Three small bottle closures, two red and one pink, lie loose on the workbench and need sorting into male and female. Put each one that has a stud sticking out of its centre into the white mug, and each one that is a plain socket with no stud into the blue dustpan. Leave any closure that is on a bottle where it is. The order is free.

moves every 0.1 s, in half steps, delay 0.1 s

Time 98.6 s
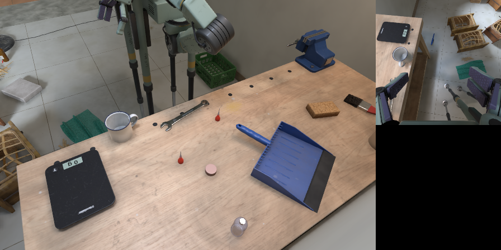C550 R433601446462587470440502580120e521593421

hold
R501504489500498500500
R505512475500496500500
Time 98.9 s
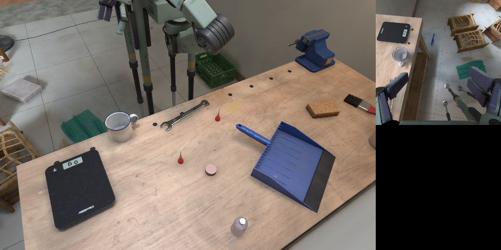C550 R433601446461587469440502580120e521593421

R511522453499492502500
R517530434498488503491
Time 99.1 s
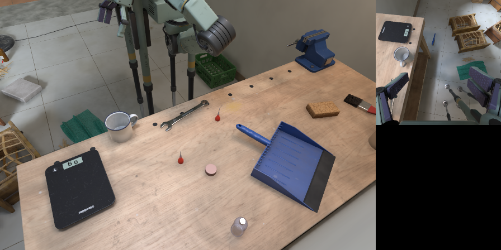C550 R434603443462587469439502579120e523594421

R526538418497484505500e558540508
R531540409495480504486e570534519
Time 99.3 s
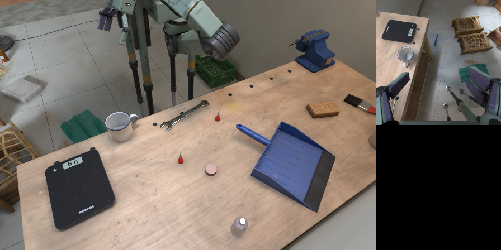C550 R436606435462586466435501576114e526598420

R535540410495478504500
R540540405495474504489
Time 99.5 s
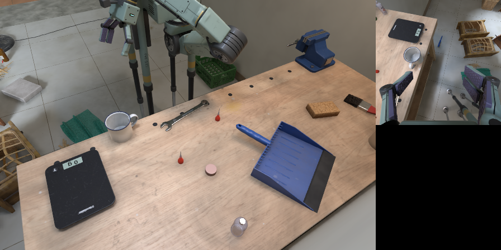C550 R439611425464585462429502571103e534602422

R545540408494472506500e563528531
R549538410493470505488e566516542
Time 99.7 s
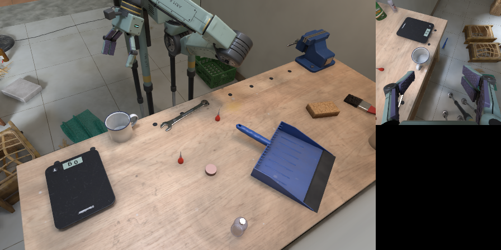C550 R443615415466584458423501564097e540607423

R554538413493468505500
R557538413493468505489
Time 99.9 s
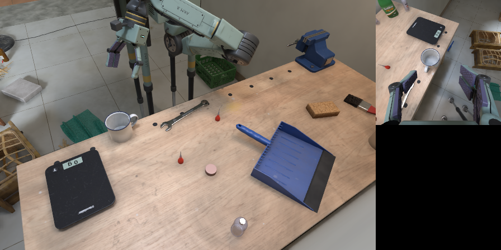C550 R448619406469582452417501555089e546609428

R560538414491468504500
R562536420491468504488
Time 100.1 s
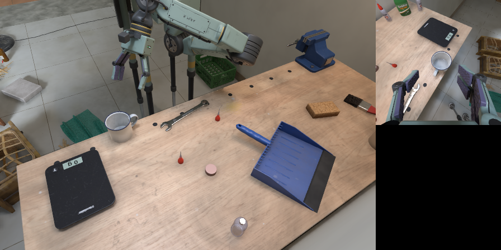C550 R455623397474581447411500545082e551612431

R564536424491468504500e533530523
R568536424491470504488e531534522
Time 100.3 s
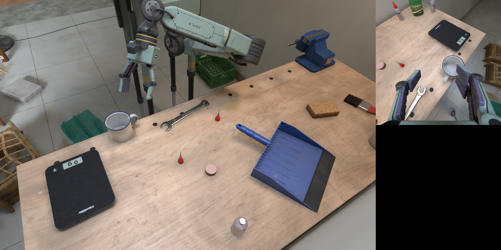C550 R461627388479579442406500534075e555614434

R575536425492470502500e528530523
R577536429492472502488e529530526
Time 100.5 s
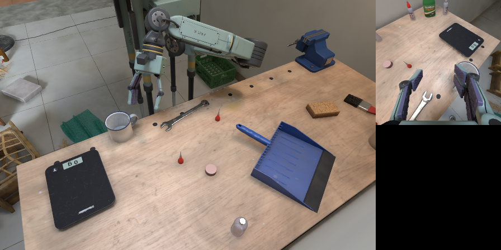C550 R469631380485577438403500524067e559618436

R576536435491474500500e527530525
R579538437493476501500
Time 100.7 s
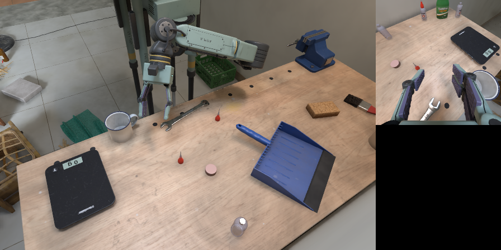C550 R477635373490575435401500514059e562622438

R576538442493478501500
R570538450495482502500
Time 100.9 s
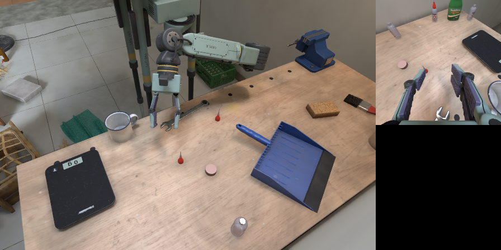C550 R485639366496574432400500506058e565625441

R551532467496488500500
R532526479
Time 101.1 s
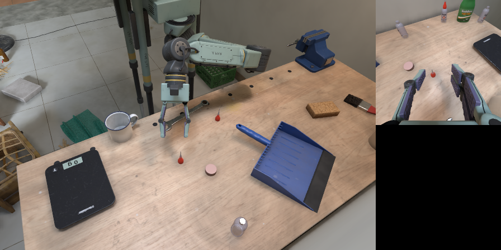C550 R492643362500572431400499500058e567629444

R516516488498496499500
R507508495
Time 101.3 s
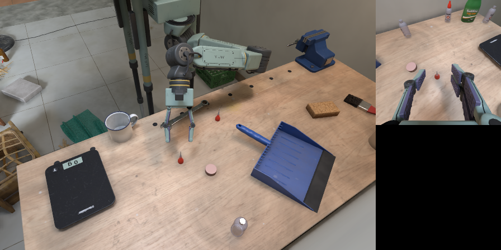C550 R495646360501572430400500499058e568631445

hold
hold
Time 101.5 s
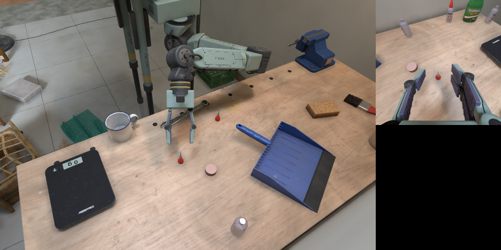C550 R495646359502572430400500498058e568631445

hold
R499518497500500500494
R499536493500500500476
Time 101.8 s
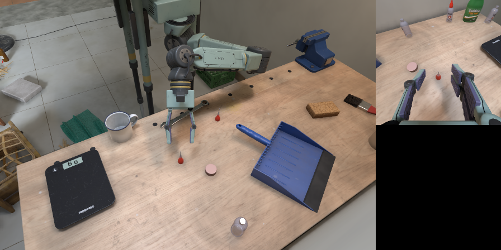C550 R495646360502572430400500498058e568631446

R501550487
R503552483500500500473
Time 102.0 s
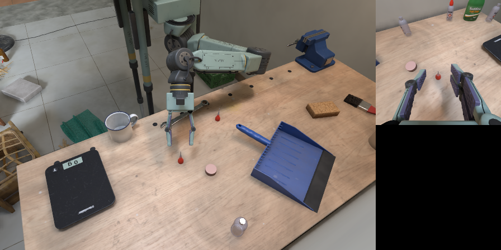C550 R495650359502572430400500498052e569633445

R501542482
R501528487
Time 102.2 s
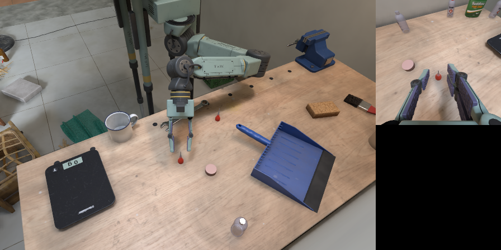C550 R495655357502572430400500498036e569636445

R499514493
R499504497
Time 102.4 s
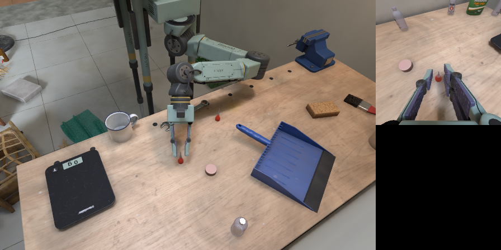C550 R496659355502572430400500498025e568638445

hold
R500500500500500500482
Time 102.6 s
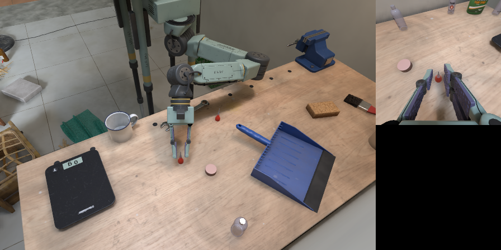C550 R496659355502572430400500498025e568638445

hold
hold
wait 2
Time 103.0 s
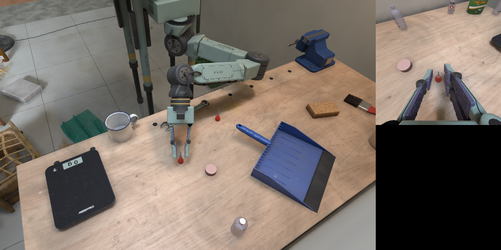C550 R496659355502572430400500498024e568638445

hold
hold
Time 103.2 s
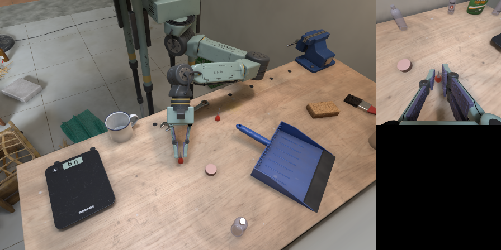C550 R496659355502572430400500498011e568638445

hold
hold
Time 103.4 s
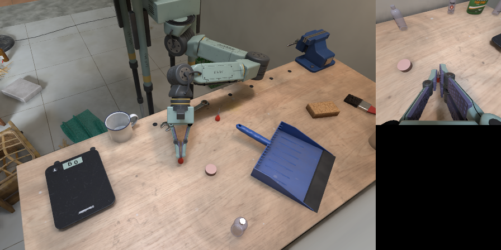C550 R496659355502572430400500498005e568638445

hold
R500482500503498499500
R497462501503496499500
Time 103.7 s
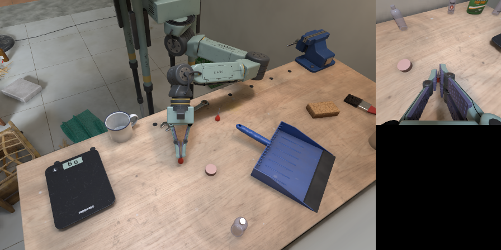C550 R496659355502572430400500497005e568638445

R484438507504490500500
R470424513509482500500
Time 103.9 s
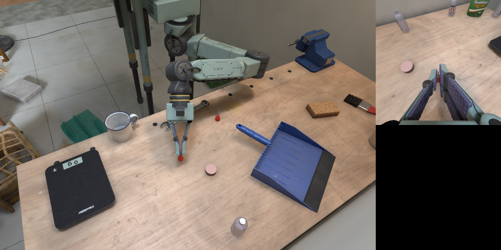C550 R495654355503573431400500495005e568635444

R449424521512476502500
R429430531515472502500e427402442
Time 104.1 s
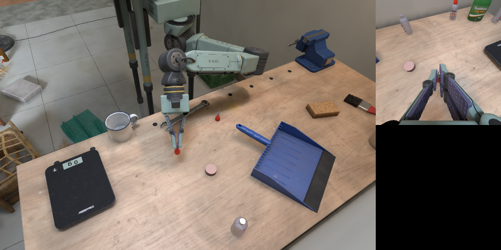C550 R491646357508575435401500488005e564629439

R417450538515468502500e416392450
R409464543514466503500
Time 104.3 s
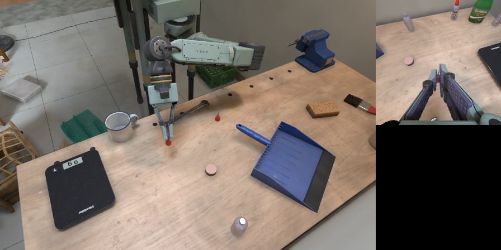C550 R483639360514579440403500477005e557619433

R408480544516466504500
R404488547517466507500
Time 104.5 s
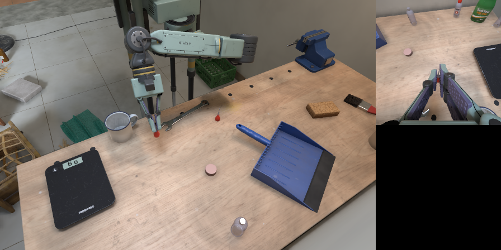C550 R474636365520582446406500466005e547609428

R403492549515468506500
R405494550512470507500
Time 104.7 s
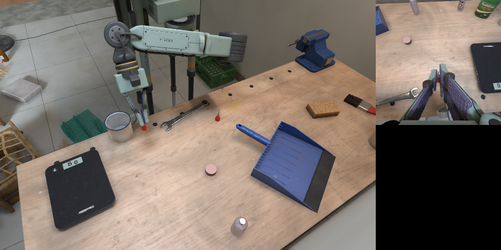C550 R463635370524585454411500454005e536604422

R412496546510474506500
R424500540509480505500
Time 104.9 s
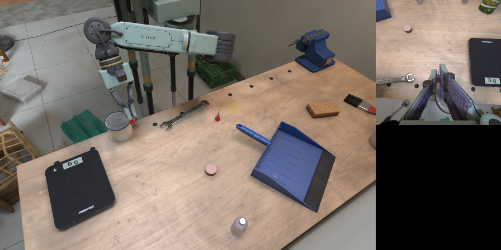C550 R453634375527588460417500445005e526601418

R446504531504488505500e448500482
R467506518502494504500
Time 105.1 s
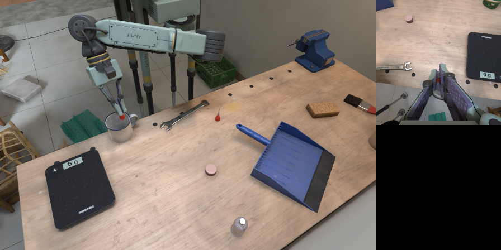C550 R446634380528589465421501439005e517600416

R483506509
hold
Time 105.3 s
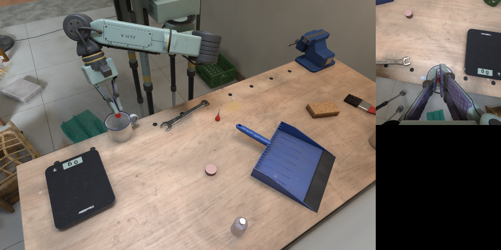C550 R443635381527590466422500438005e514600414

hold
hold
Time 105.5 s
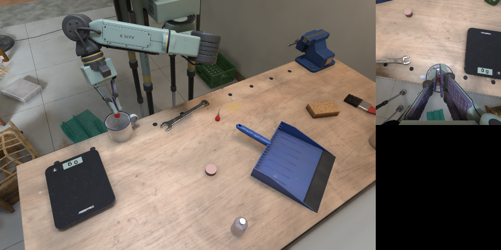C550 R442635381527590466422500438005e513600414

R500500500
hold
R500508500503500502500e503498502
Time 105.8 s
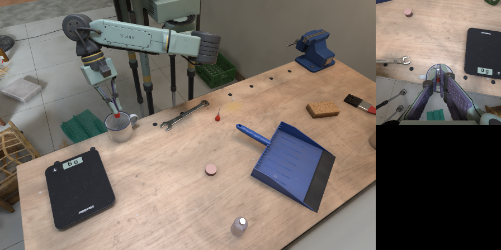C550 R442635381527590466422500438005e513600414

R499522502506500506500e509492508
R500538504511500509500e519504504
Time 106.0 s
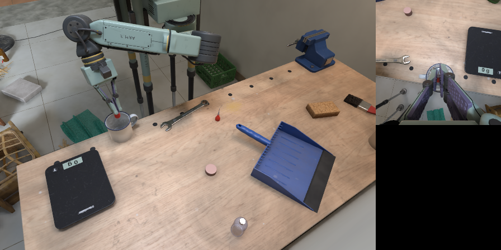C550 R442636381526591467422500438005e513600414

R499552506519500515500e525528493
R499562506521500516500e527544488
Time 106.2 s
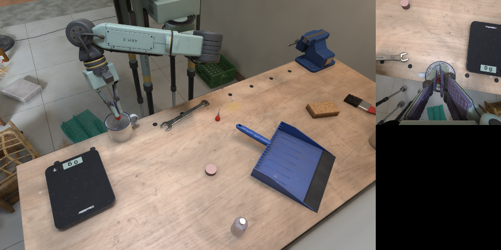C550 R442641382523593471422500438005e515600415

R500564504515500513500e523548488
R499558502509500508500
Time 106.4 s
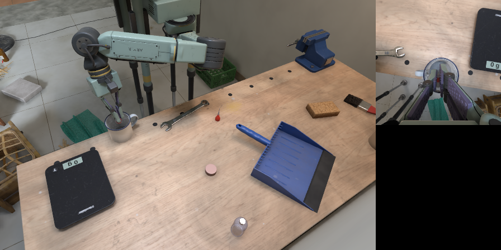C550 R442647383517596478422500438005e518604414

R500546500
R500532500
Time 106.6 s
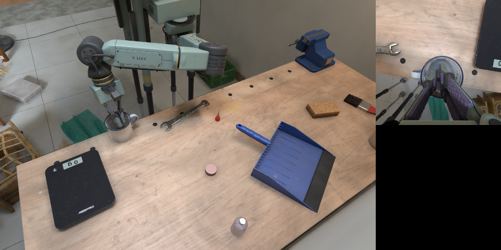C550 R442653383515597481422500438005e520609413

R500526500
R500516500500500500507
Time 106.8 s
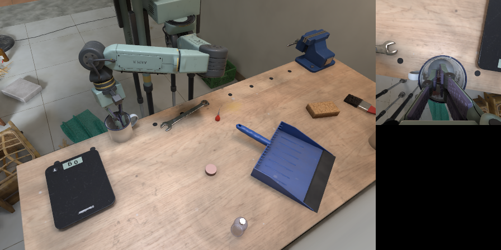C550 R442657383515597481422500438005e520611412

R500508500
hold
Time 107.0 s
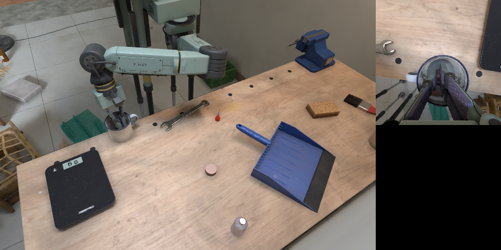C550 R442658383515597481422500438009e520612412

hold
hold
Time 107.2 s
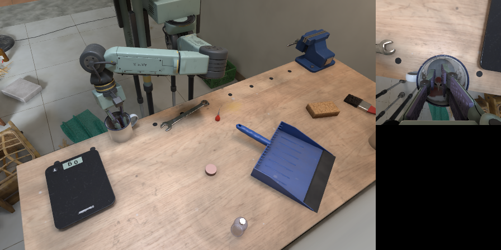C550 R442658383515597481422500438013e520612412

hold
R500480500
R500456500
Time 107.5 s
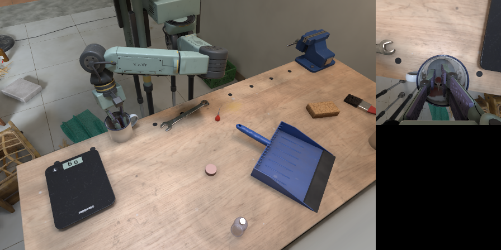C550 R442658383515597481422500438013e520612412

R500430500
R504414498
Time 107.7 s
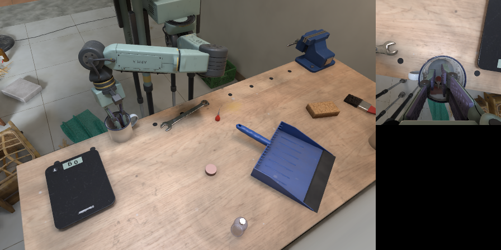C550 R442654383516597481422500438013e520610412

R528422486495502497500
R558446471491504492510e532480520
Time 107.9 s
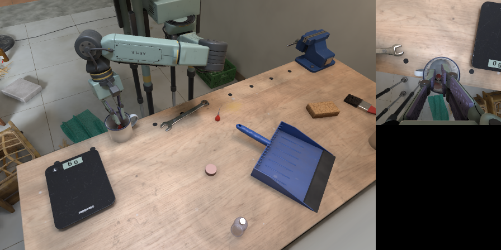C550 R442645382515597481422500438013e519605414

R585478459487506490500
R598502452485508489517
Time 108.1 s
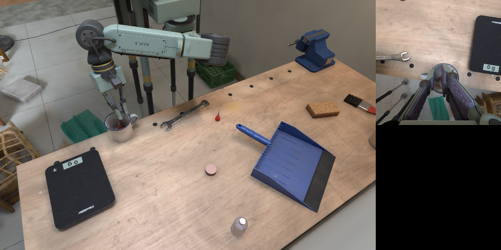C550 R448639380517596477421500439014e522603416

R603512453484508488500
R603516453483508486511
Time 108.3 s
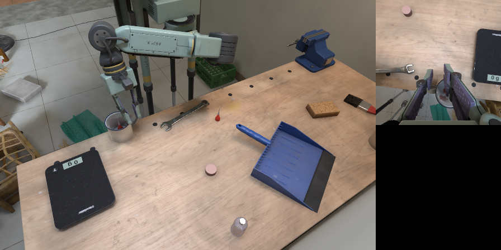C550 R459638375520594472419500441028e530603419

R605518454483510486500
R604518455482510487513
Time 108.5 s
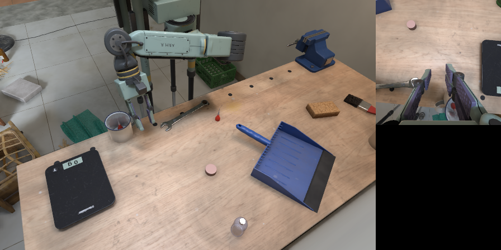C550 R470640370524591465417500444035e537604423

R606518455479510488500e574524549
R608520456479508488513e572528552
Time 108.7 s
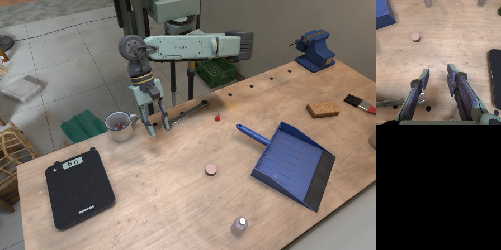C550 R481642365526587459415500447043e545606428

R606522459481508489500e568530555
R602522461483508490507
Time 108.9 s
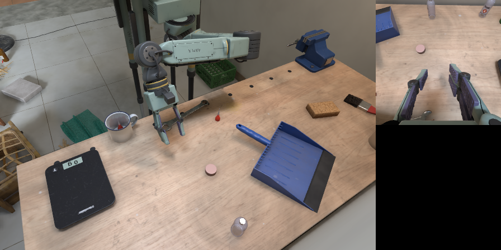C550 R492644360528583451413500450051e553609434

R595524466486506492500
R585524472488504493500
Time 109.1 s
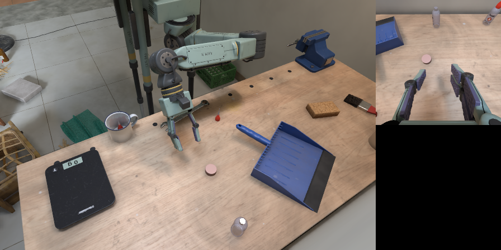C550 R503646356529578445412500453058e559612439

R560524479491504495500
R536520488
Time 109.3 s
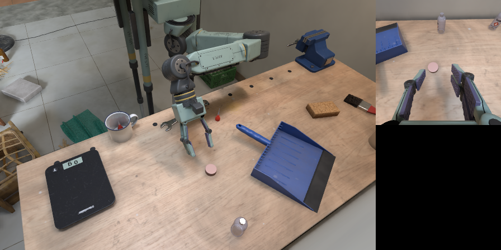C550 R513649353531575442411500454058e564615444

R516514495
R505504498497500501500
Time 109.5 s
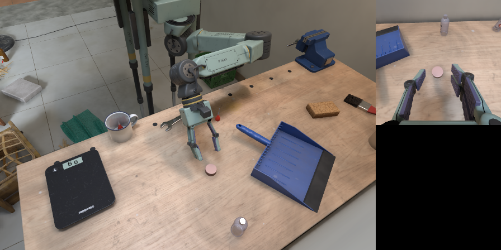C550 R517651351530574440411500455058e566617447

hold
R500500500500500500500
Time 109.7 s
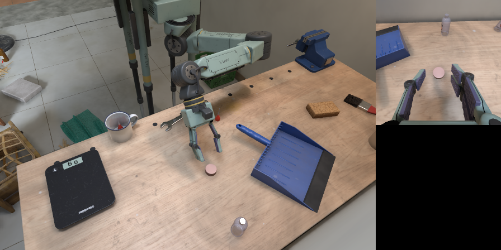C550 R518652351530574440411500455058e567617447

hold
hold
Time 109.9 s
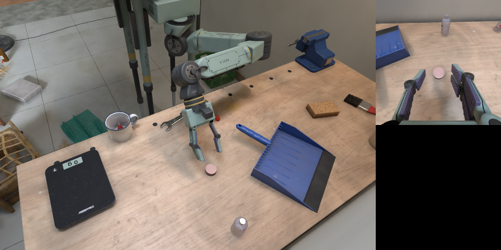C550 R518652351530574439411500455058e567617447

R502516492
R505532487500500500496
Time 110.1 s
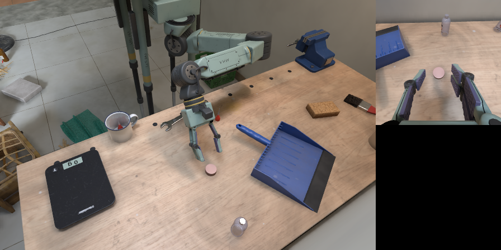C550 R518652351530574439411500455058e567617447

R506546481
R509548480500500500496
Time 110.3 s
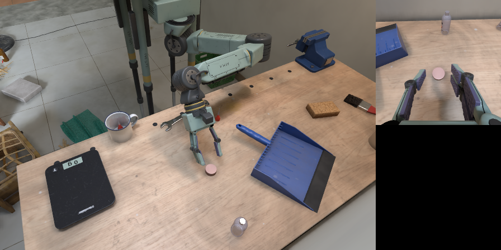C550 R518657349530574440411500455054e567619447

R508540482
R505528487
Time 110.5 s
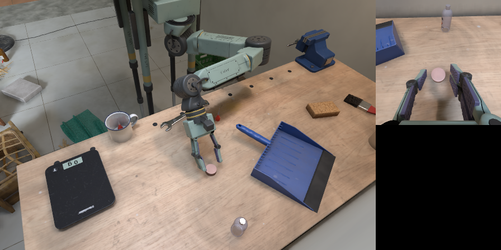C550 R519662347531574440411500455053e567622445

R503514495
hold
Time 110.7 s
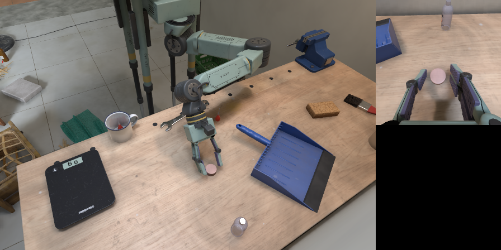C550 R520664346531574440411500455053e567623445

hold
R500500500500500500482
hold
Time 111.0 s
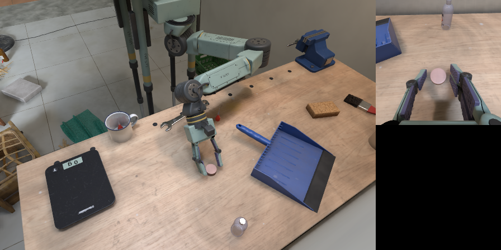C550 R520664346530574440411500455053e567624445

hold
hold
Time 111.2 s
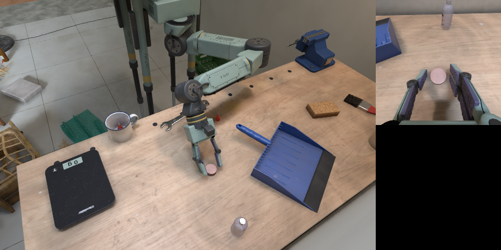C550 R520664346530574440411500455048e567624445

hold
hold
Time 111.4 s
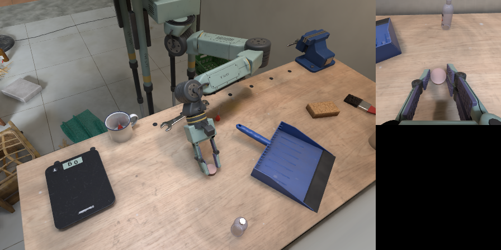C550 R520664346531574440411500455037e567624445

hold
R500500500500500500497
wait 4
R502480501
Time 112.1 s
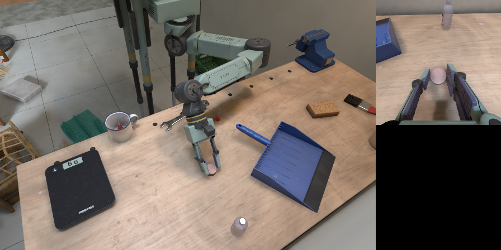C550 R520664346531574440411500455037e567624445

R509460500
R531440502500496500500
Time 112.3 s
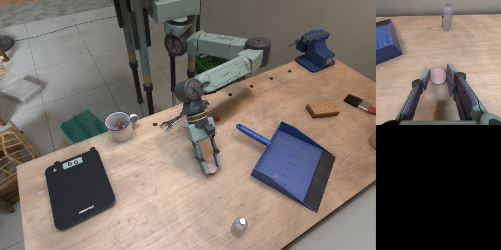C550 R520662346530574440411500455037e567623445

R555434504500494500500
R581442507500492500500
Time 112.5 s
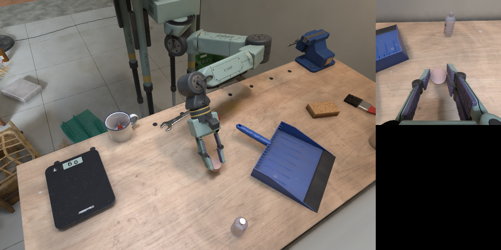C550 R524655346532574440411500453037e567620447

R598458510500490500500
R610472509500488500500
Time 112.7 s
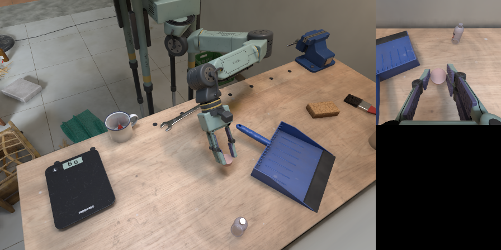C550 R533649347533574441413500451037e569618451

R611484510500488500500
R615494512498488499500
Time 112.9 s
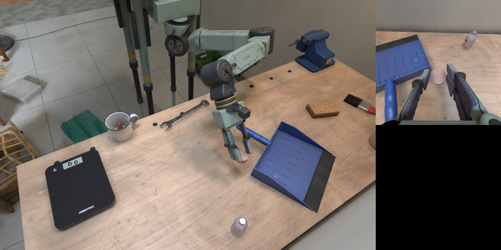C550 R545647348536574443415500447037e572618456

R614502514498488499500
R613510516500488500500
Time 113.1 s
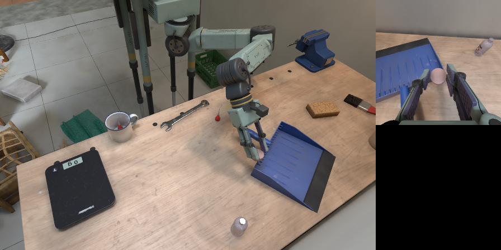C550 R557646349538573444417500444037e574618461

R610518517500488500500
R600534518500490500500
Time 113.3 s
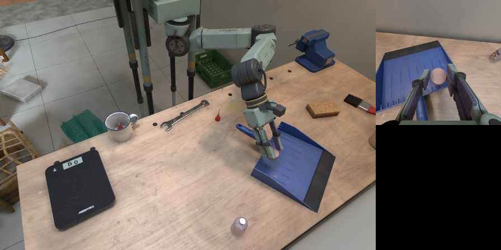C550 R569648351540574446420500440037e576620466

R592548516498492499500
R563554510
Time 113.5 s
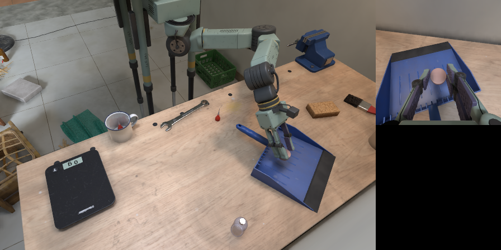C550 R580652353542574447422500437037e578623470

R535554506
R514542503501500498500
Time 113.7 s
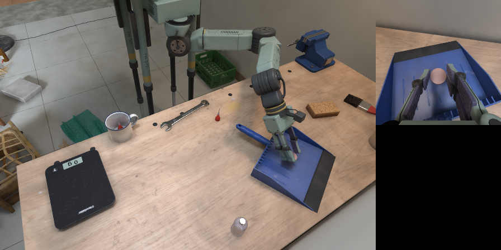C550 R586658354543573447423499437037e579627473

R506528501501500498517
R500514500500500500500
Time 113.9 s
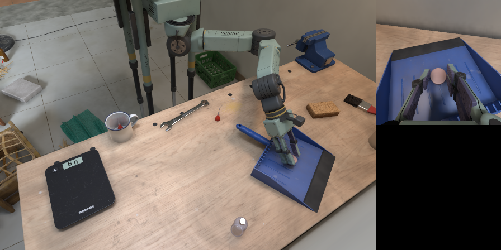C550 R587662354543573448423500436037e580629474

hold
hold
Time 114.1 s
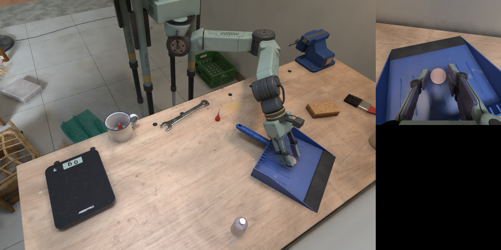C550 R587663354543573447423500437045e580630474

R500500500
hold
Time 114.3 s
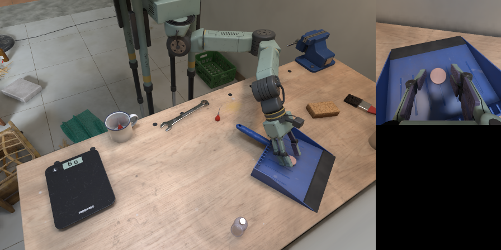C550 R587663354543573448423500436054e580630474

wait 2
R500484500
R500464500
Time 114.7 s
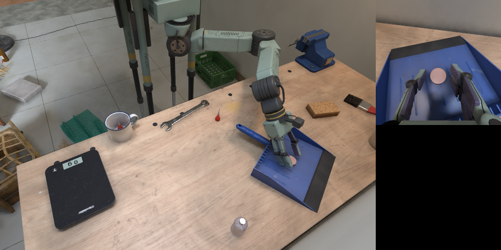C550 R587663354543573448423500436054e580630474

R496438502500504500500
R490426510502510501497
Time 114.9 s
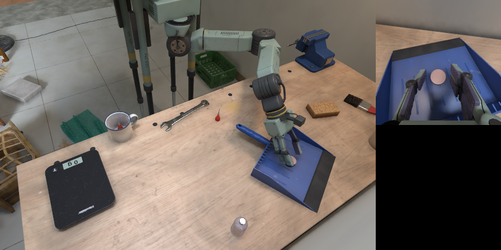C550 R587660354543573448423500436054e580628474

R466436531502516501500
R441452552502520501496
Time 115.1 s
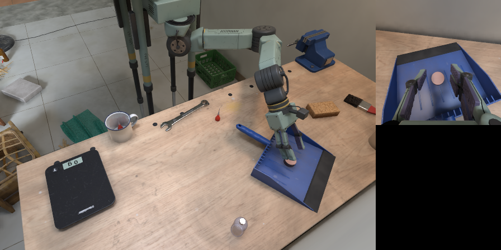C550 R586652355541574446421500439053e579625475

R427470564502524501500
R425482568503528502497
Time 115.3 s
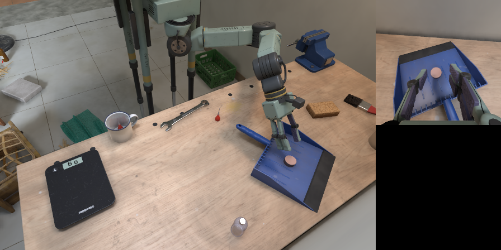C550 R580647360537574444416500445050e580623480

R423488571505530503500
R423490571505530503500
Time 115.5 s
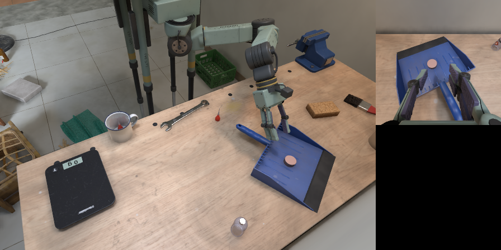C550 R572644368531575441411500454046e581622487

R422492573503530502500
R424492574503530502495
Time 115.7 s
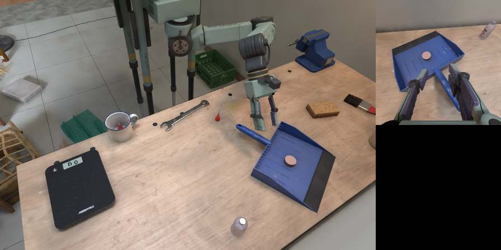C550 R564643375524576439407500463046e581623493

R423494576505530503500
R425496572505530503496
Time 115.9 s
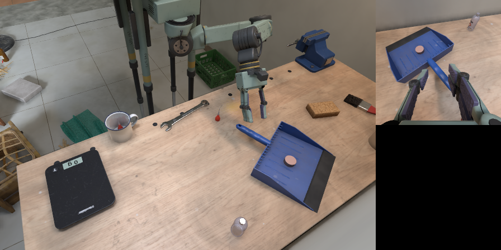C550 R556642383517576437403501474043e581625499

R424500574503528502500
R426504573503524502500
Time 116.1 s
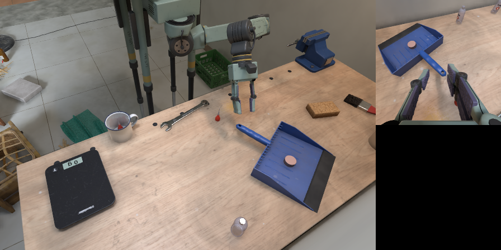C550 R548641391510577437401500484039e581626504

R432512567504520500500
R442520557504516500500
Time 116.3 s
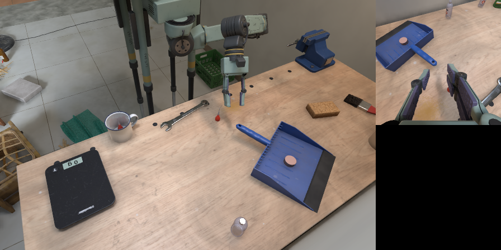C550 R540641399505577437400500493039e580628509

R462524538503512502500
R479524520e501526510
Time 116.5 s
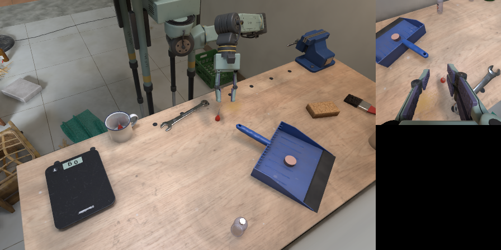C550 R534643405502578438400501499039e580630512

R492516507501504503500
R497508501
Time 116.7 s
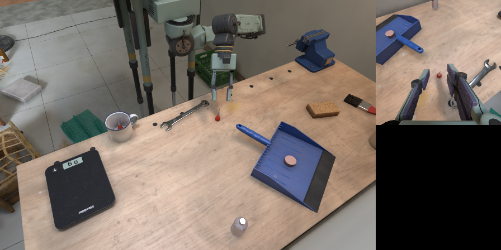C550 R532646407500579438400500501039e580632514

hold
hold
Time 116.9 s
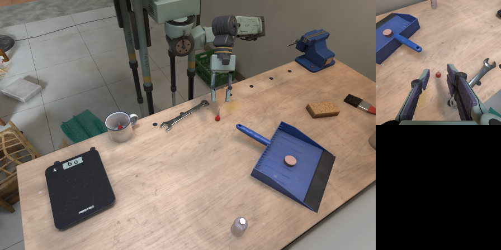C550 R531647408498579438400500502039e580634514

hold
R500516496501500498497
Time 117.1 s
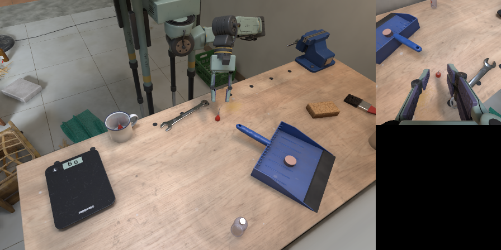C550 R531647408498579438400500502039e580634514

R499534490501500498489
R499546486
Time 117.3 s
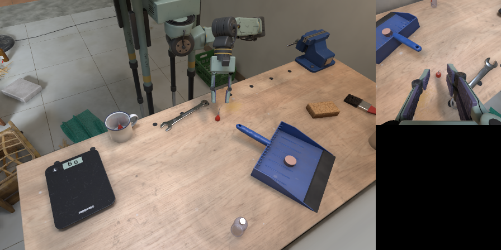C550 R531649407499579439400500502035e580634514

R500548484500500500494
R501542487
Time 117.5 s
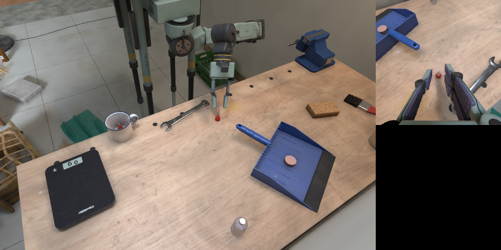C550 R531654405499579439400500502027e580636513

R499530490
R499514497
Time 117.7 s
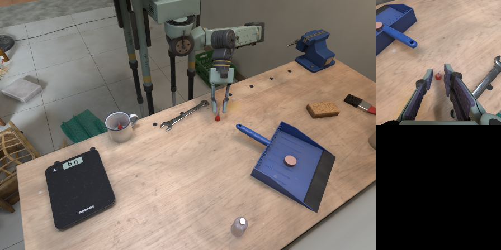C550 R531658404499579439400500502025e580638512

hold
hold
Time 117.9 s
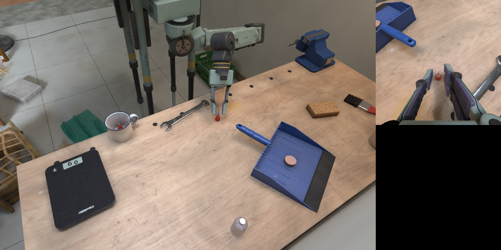C550 R531659404499579439400500502025e580639512

R500498500500500500482
hold
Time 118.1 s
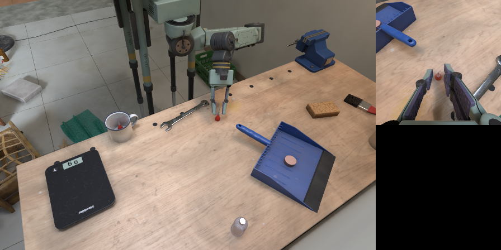C550 R531659404499579439400500502025e580639512

R500500500
hold
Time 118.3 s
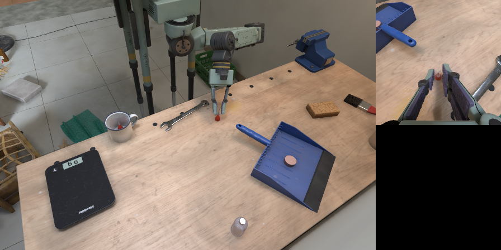C550 R531659404499579439400500502014e580639512

hold
R500500500500500500497
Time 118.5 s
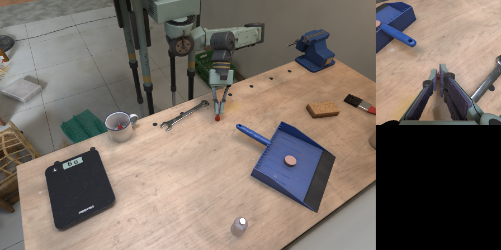C550 R531659404499579439400500502005e580639512

hold
hold
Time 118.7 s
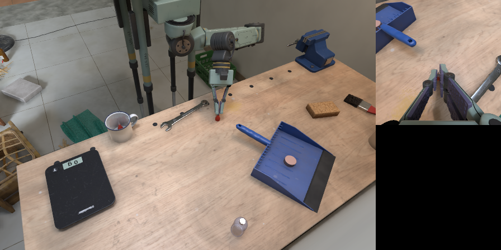C550 R531659404499579439400500502004e580639512

hold
hold
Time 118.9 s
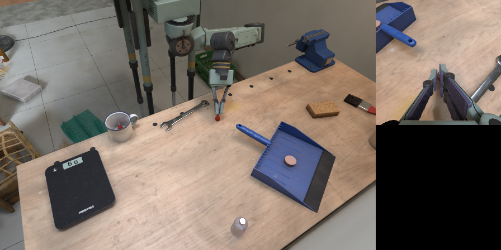C550 R531659404499579439400500502004e580639512

R498482499
R497462498500502500500
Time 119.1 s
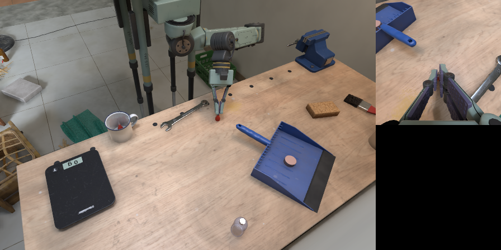C550 R531659404499579439400500502004e580639512

R485442494502508501500
R470428488504514500500
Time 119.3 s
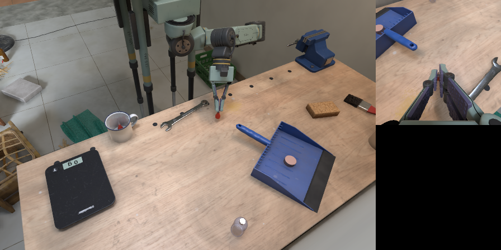C550 R530654403498579439400500504004e581637511

R445426480507520499500
R425436474507522499500
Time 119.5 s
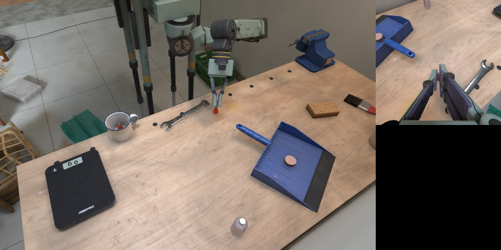C550 R527646402495580440400500509004e581632507

R410452468507526499500
R404466466507528499500
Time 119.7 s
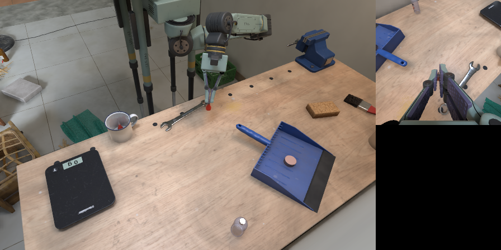C550 R518639399490582444402500518004e581624498

R399480468508530498500
R398488470506532497500
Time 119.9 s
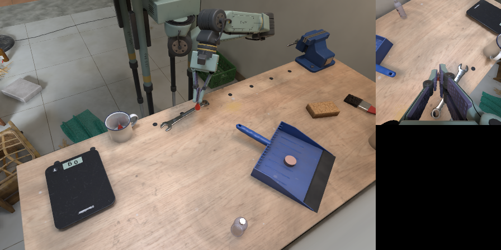C550 R507636395485584448404500528004e580618487

R397492471506532497500e468470394
R397494471508532498500
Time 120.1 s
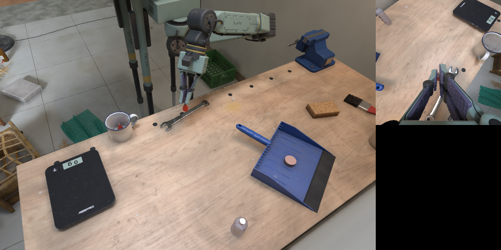C550 R496635392480585452408501539004e577613476

R396496473508532498500
R395496475507532495500
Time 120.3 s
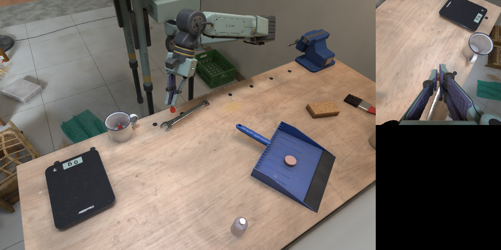C550 R485635389476587458413500550004e573610465

R394496477506530494500
R394496477505528496500
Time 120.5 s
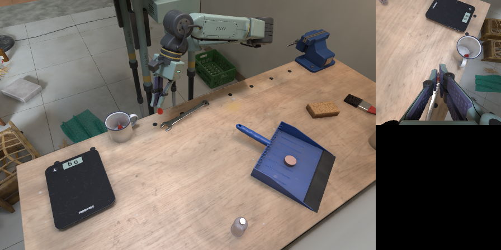C550 R474634386473589464420500560004e567607454

R395496479505526496500e428502404
R396498480505524496500e423518401
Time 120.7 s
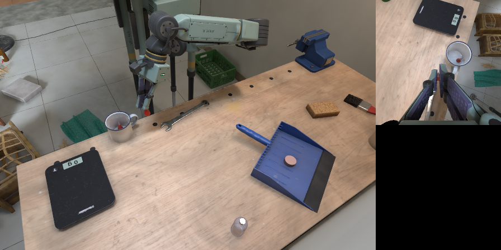C550 R463634384471590468426500568004e560604445

R404502482504520498500e425508421
R416502487501516498500e435494445
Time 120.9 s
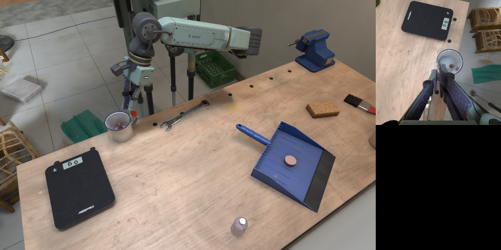C550 R452634382470592473432500574004e551606434

R440504492501510498500
R464506495500506500500
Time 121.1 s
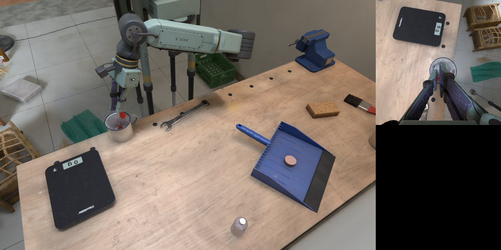C550 R443634381470592475437500577004e544605427

R483504497
R494500499
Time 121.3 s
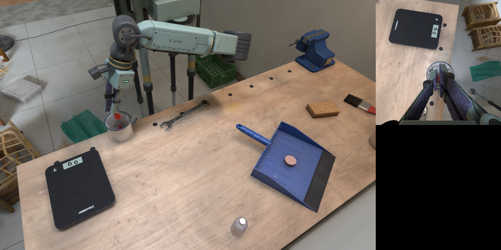C550 R440635380470592476438500578004e540605425

hold
hold
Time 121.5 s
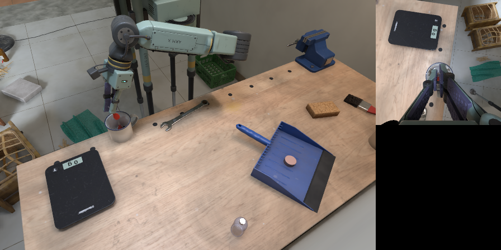C550 R440635380470592476438500578004e540605424

hold
R500500500
R500504500
R503516499503500495500
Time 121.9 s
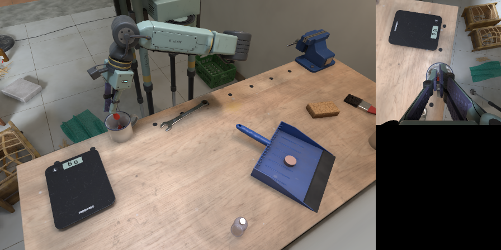C550 R440635380469592476438500578004e540605425

R504530500508500491500
R505546498513500485500
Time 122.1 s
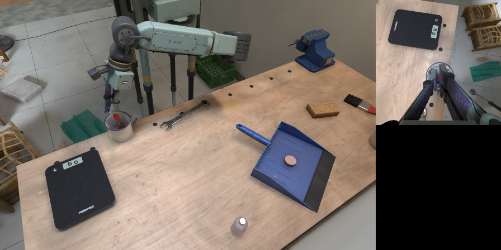C550 R440636380471593476438500578004e540605424

R507556499516500479500
R506562501515500481500
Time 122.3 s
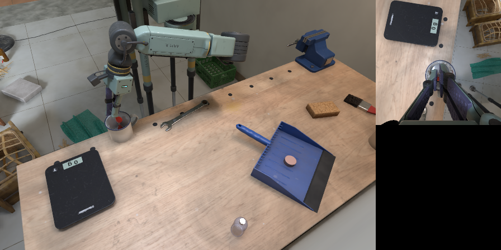C550 R441641380475595480438500578004e538605423

R503558502510500487500
R503548499
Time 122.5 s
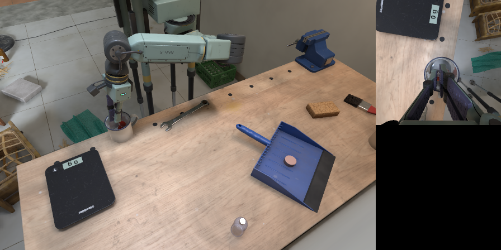C550 R441647380482597486438500578004e535605421

R500538500
R500530500500500500500
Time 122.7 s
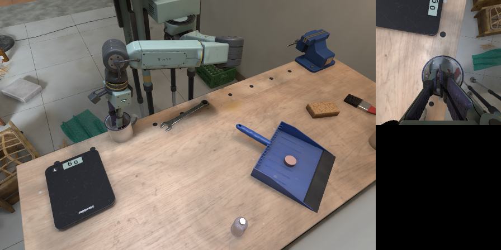C550 R441653380485598488438500578004e534607420

R500522500500500500507
hold
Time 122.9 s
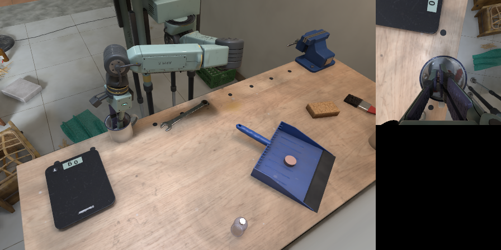C550 R441656380485598488438500578004e534608419

hold
R500500500
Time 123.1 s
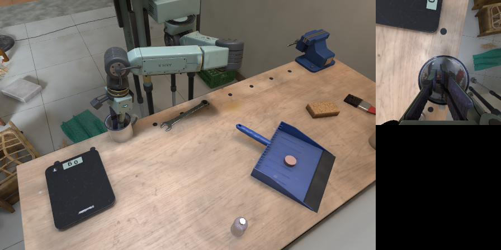C550 R441657380485598488438500578010e534609419

hold
hold
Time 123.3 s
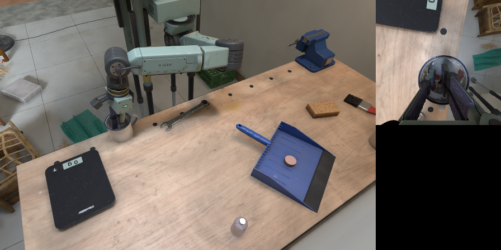C550 R441657380485598488438500578013e535609419

R500484500
R500464500
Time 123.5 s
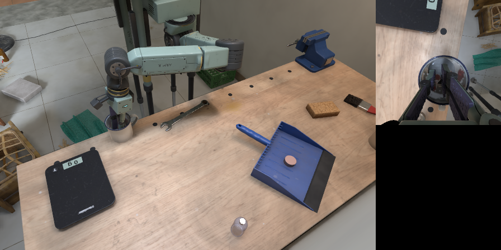C550 R441658380485598488438500578013e535609419

R500442500
R500428500500500500509e488486500
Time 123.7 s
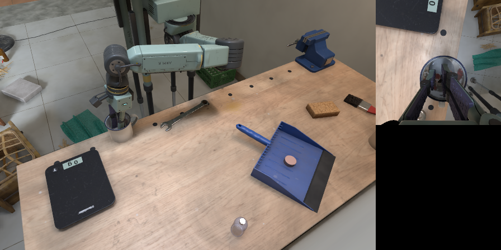C550 R441654380485598488438500578013e534608420

R498422499493498508500e502492505
R499424502487494515530e521492516
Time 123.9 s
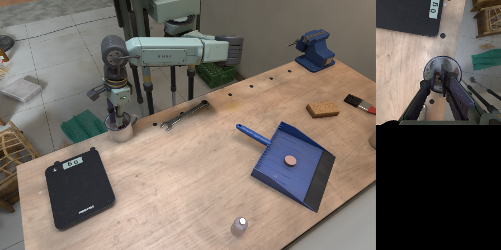C550 R442646380485598488438500578013e533606420

R506438513481492521500e543494529
R511452525479492525539e559502538
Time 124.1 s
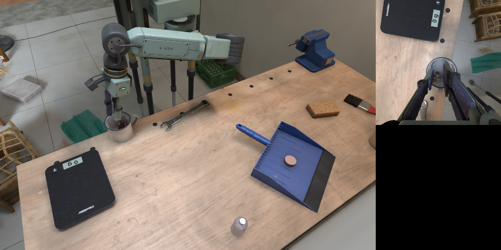C550 R441638380480596483436500577025e535605421

R513466533478492527500
R516474537478492527540
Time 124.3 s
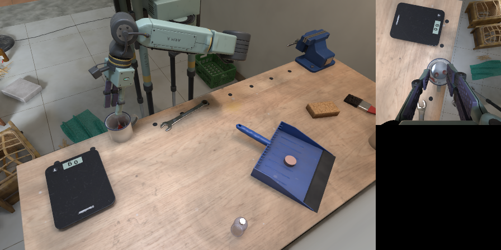C550 R442633382472593475434500575042e541605425

R517478542477492524533
R518480545478492522500
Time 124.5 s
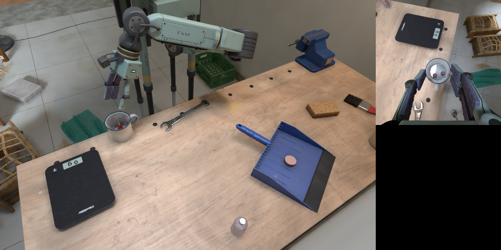C550 R444630386464587466432500573060e548606430

R518484538486494517500
R513490526491496511500
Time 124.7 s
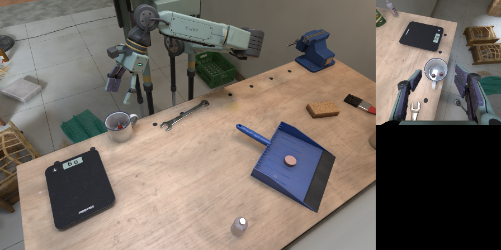C550 R446628391458581458429501571078e555609436

R506496515
hold
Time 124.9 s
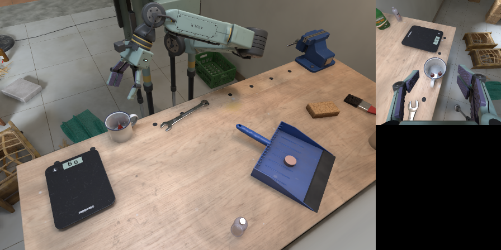C550 R448627394456577454428500569084e558610439

hold
hold
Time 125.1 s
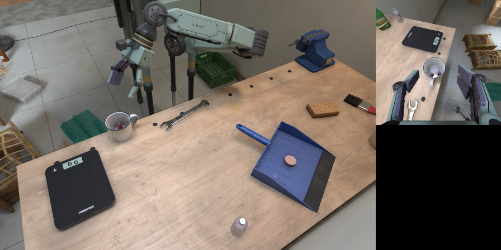C550 R448626395455576454428500569084e559610439

hold
R500500500
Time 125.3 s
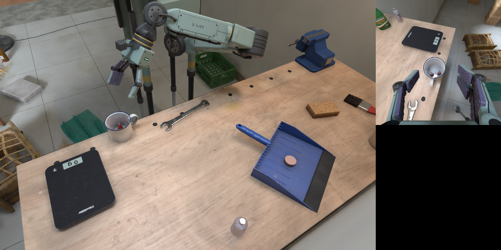C550 R448626395455577454428500569084e559610439

hold
hold
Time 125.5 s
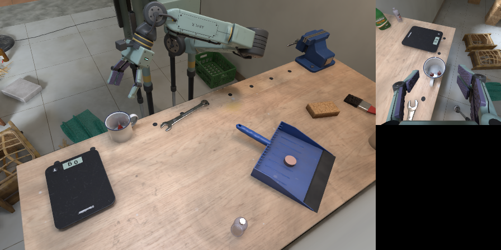C550 R448626395455577454428500569084e559610439

hold
hold
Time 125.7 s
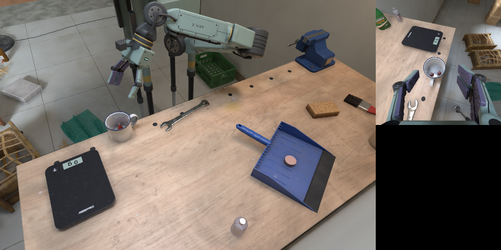C550 R448626395455577454428500569084e559610439

hold
hold
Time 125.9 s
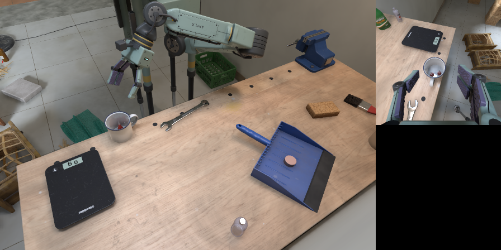C550 R448626395455577454428500569084e559610439

done
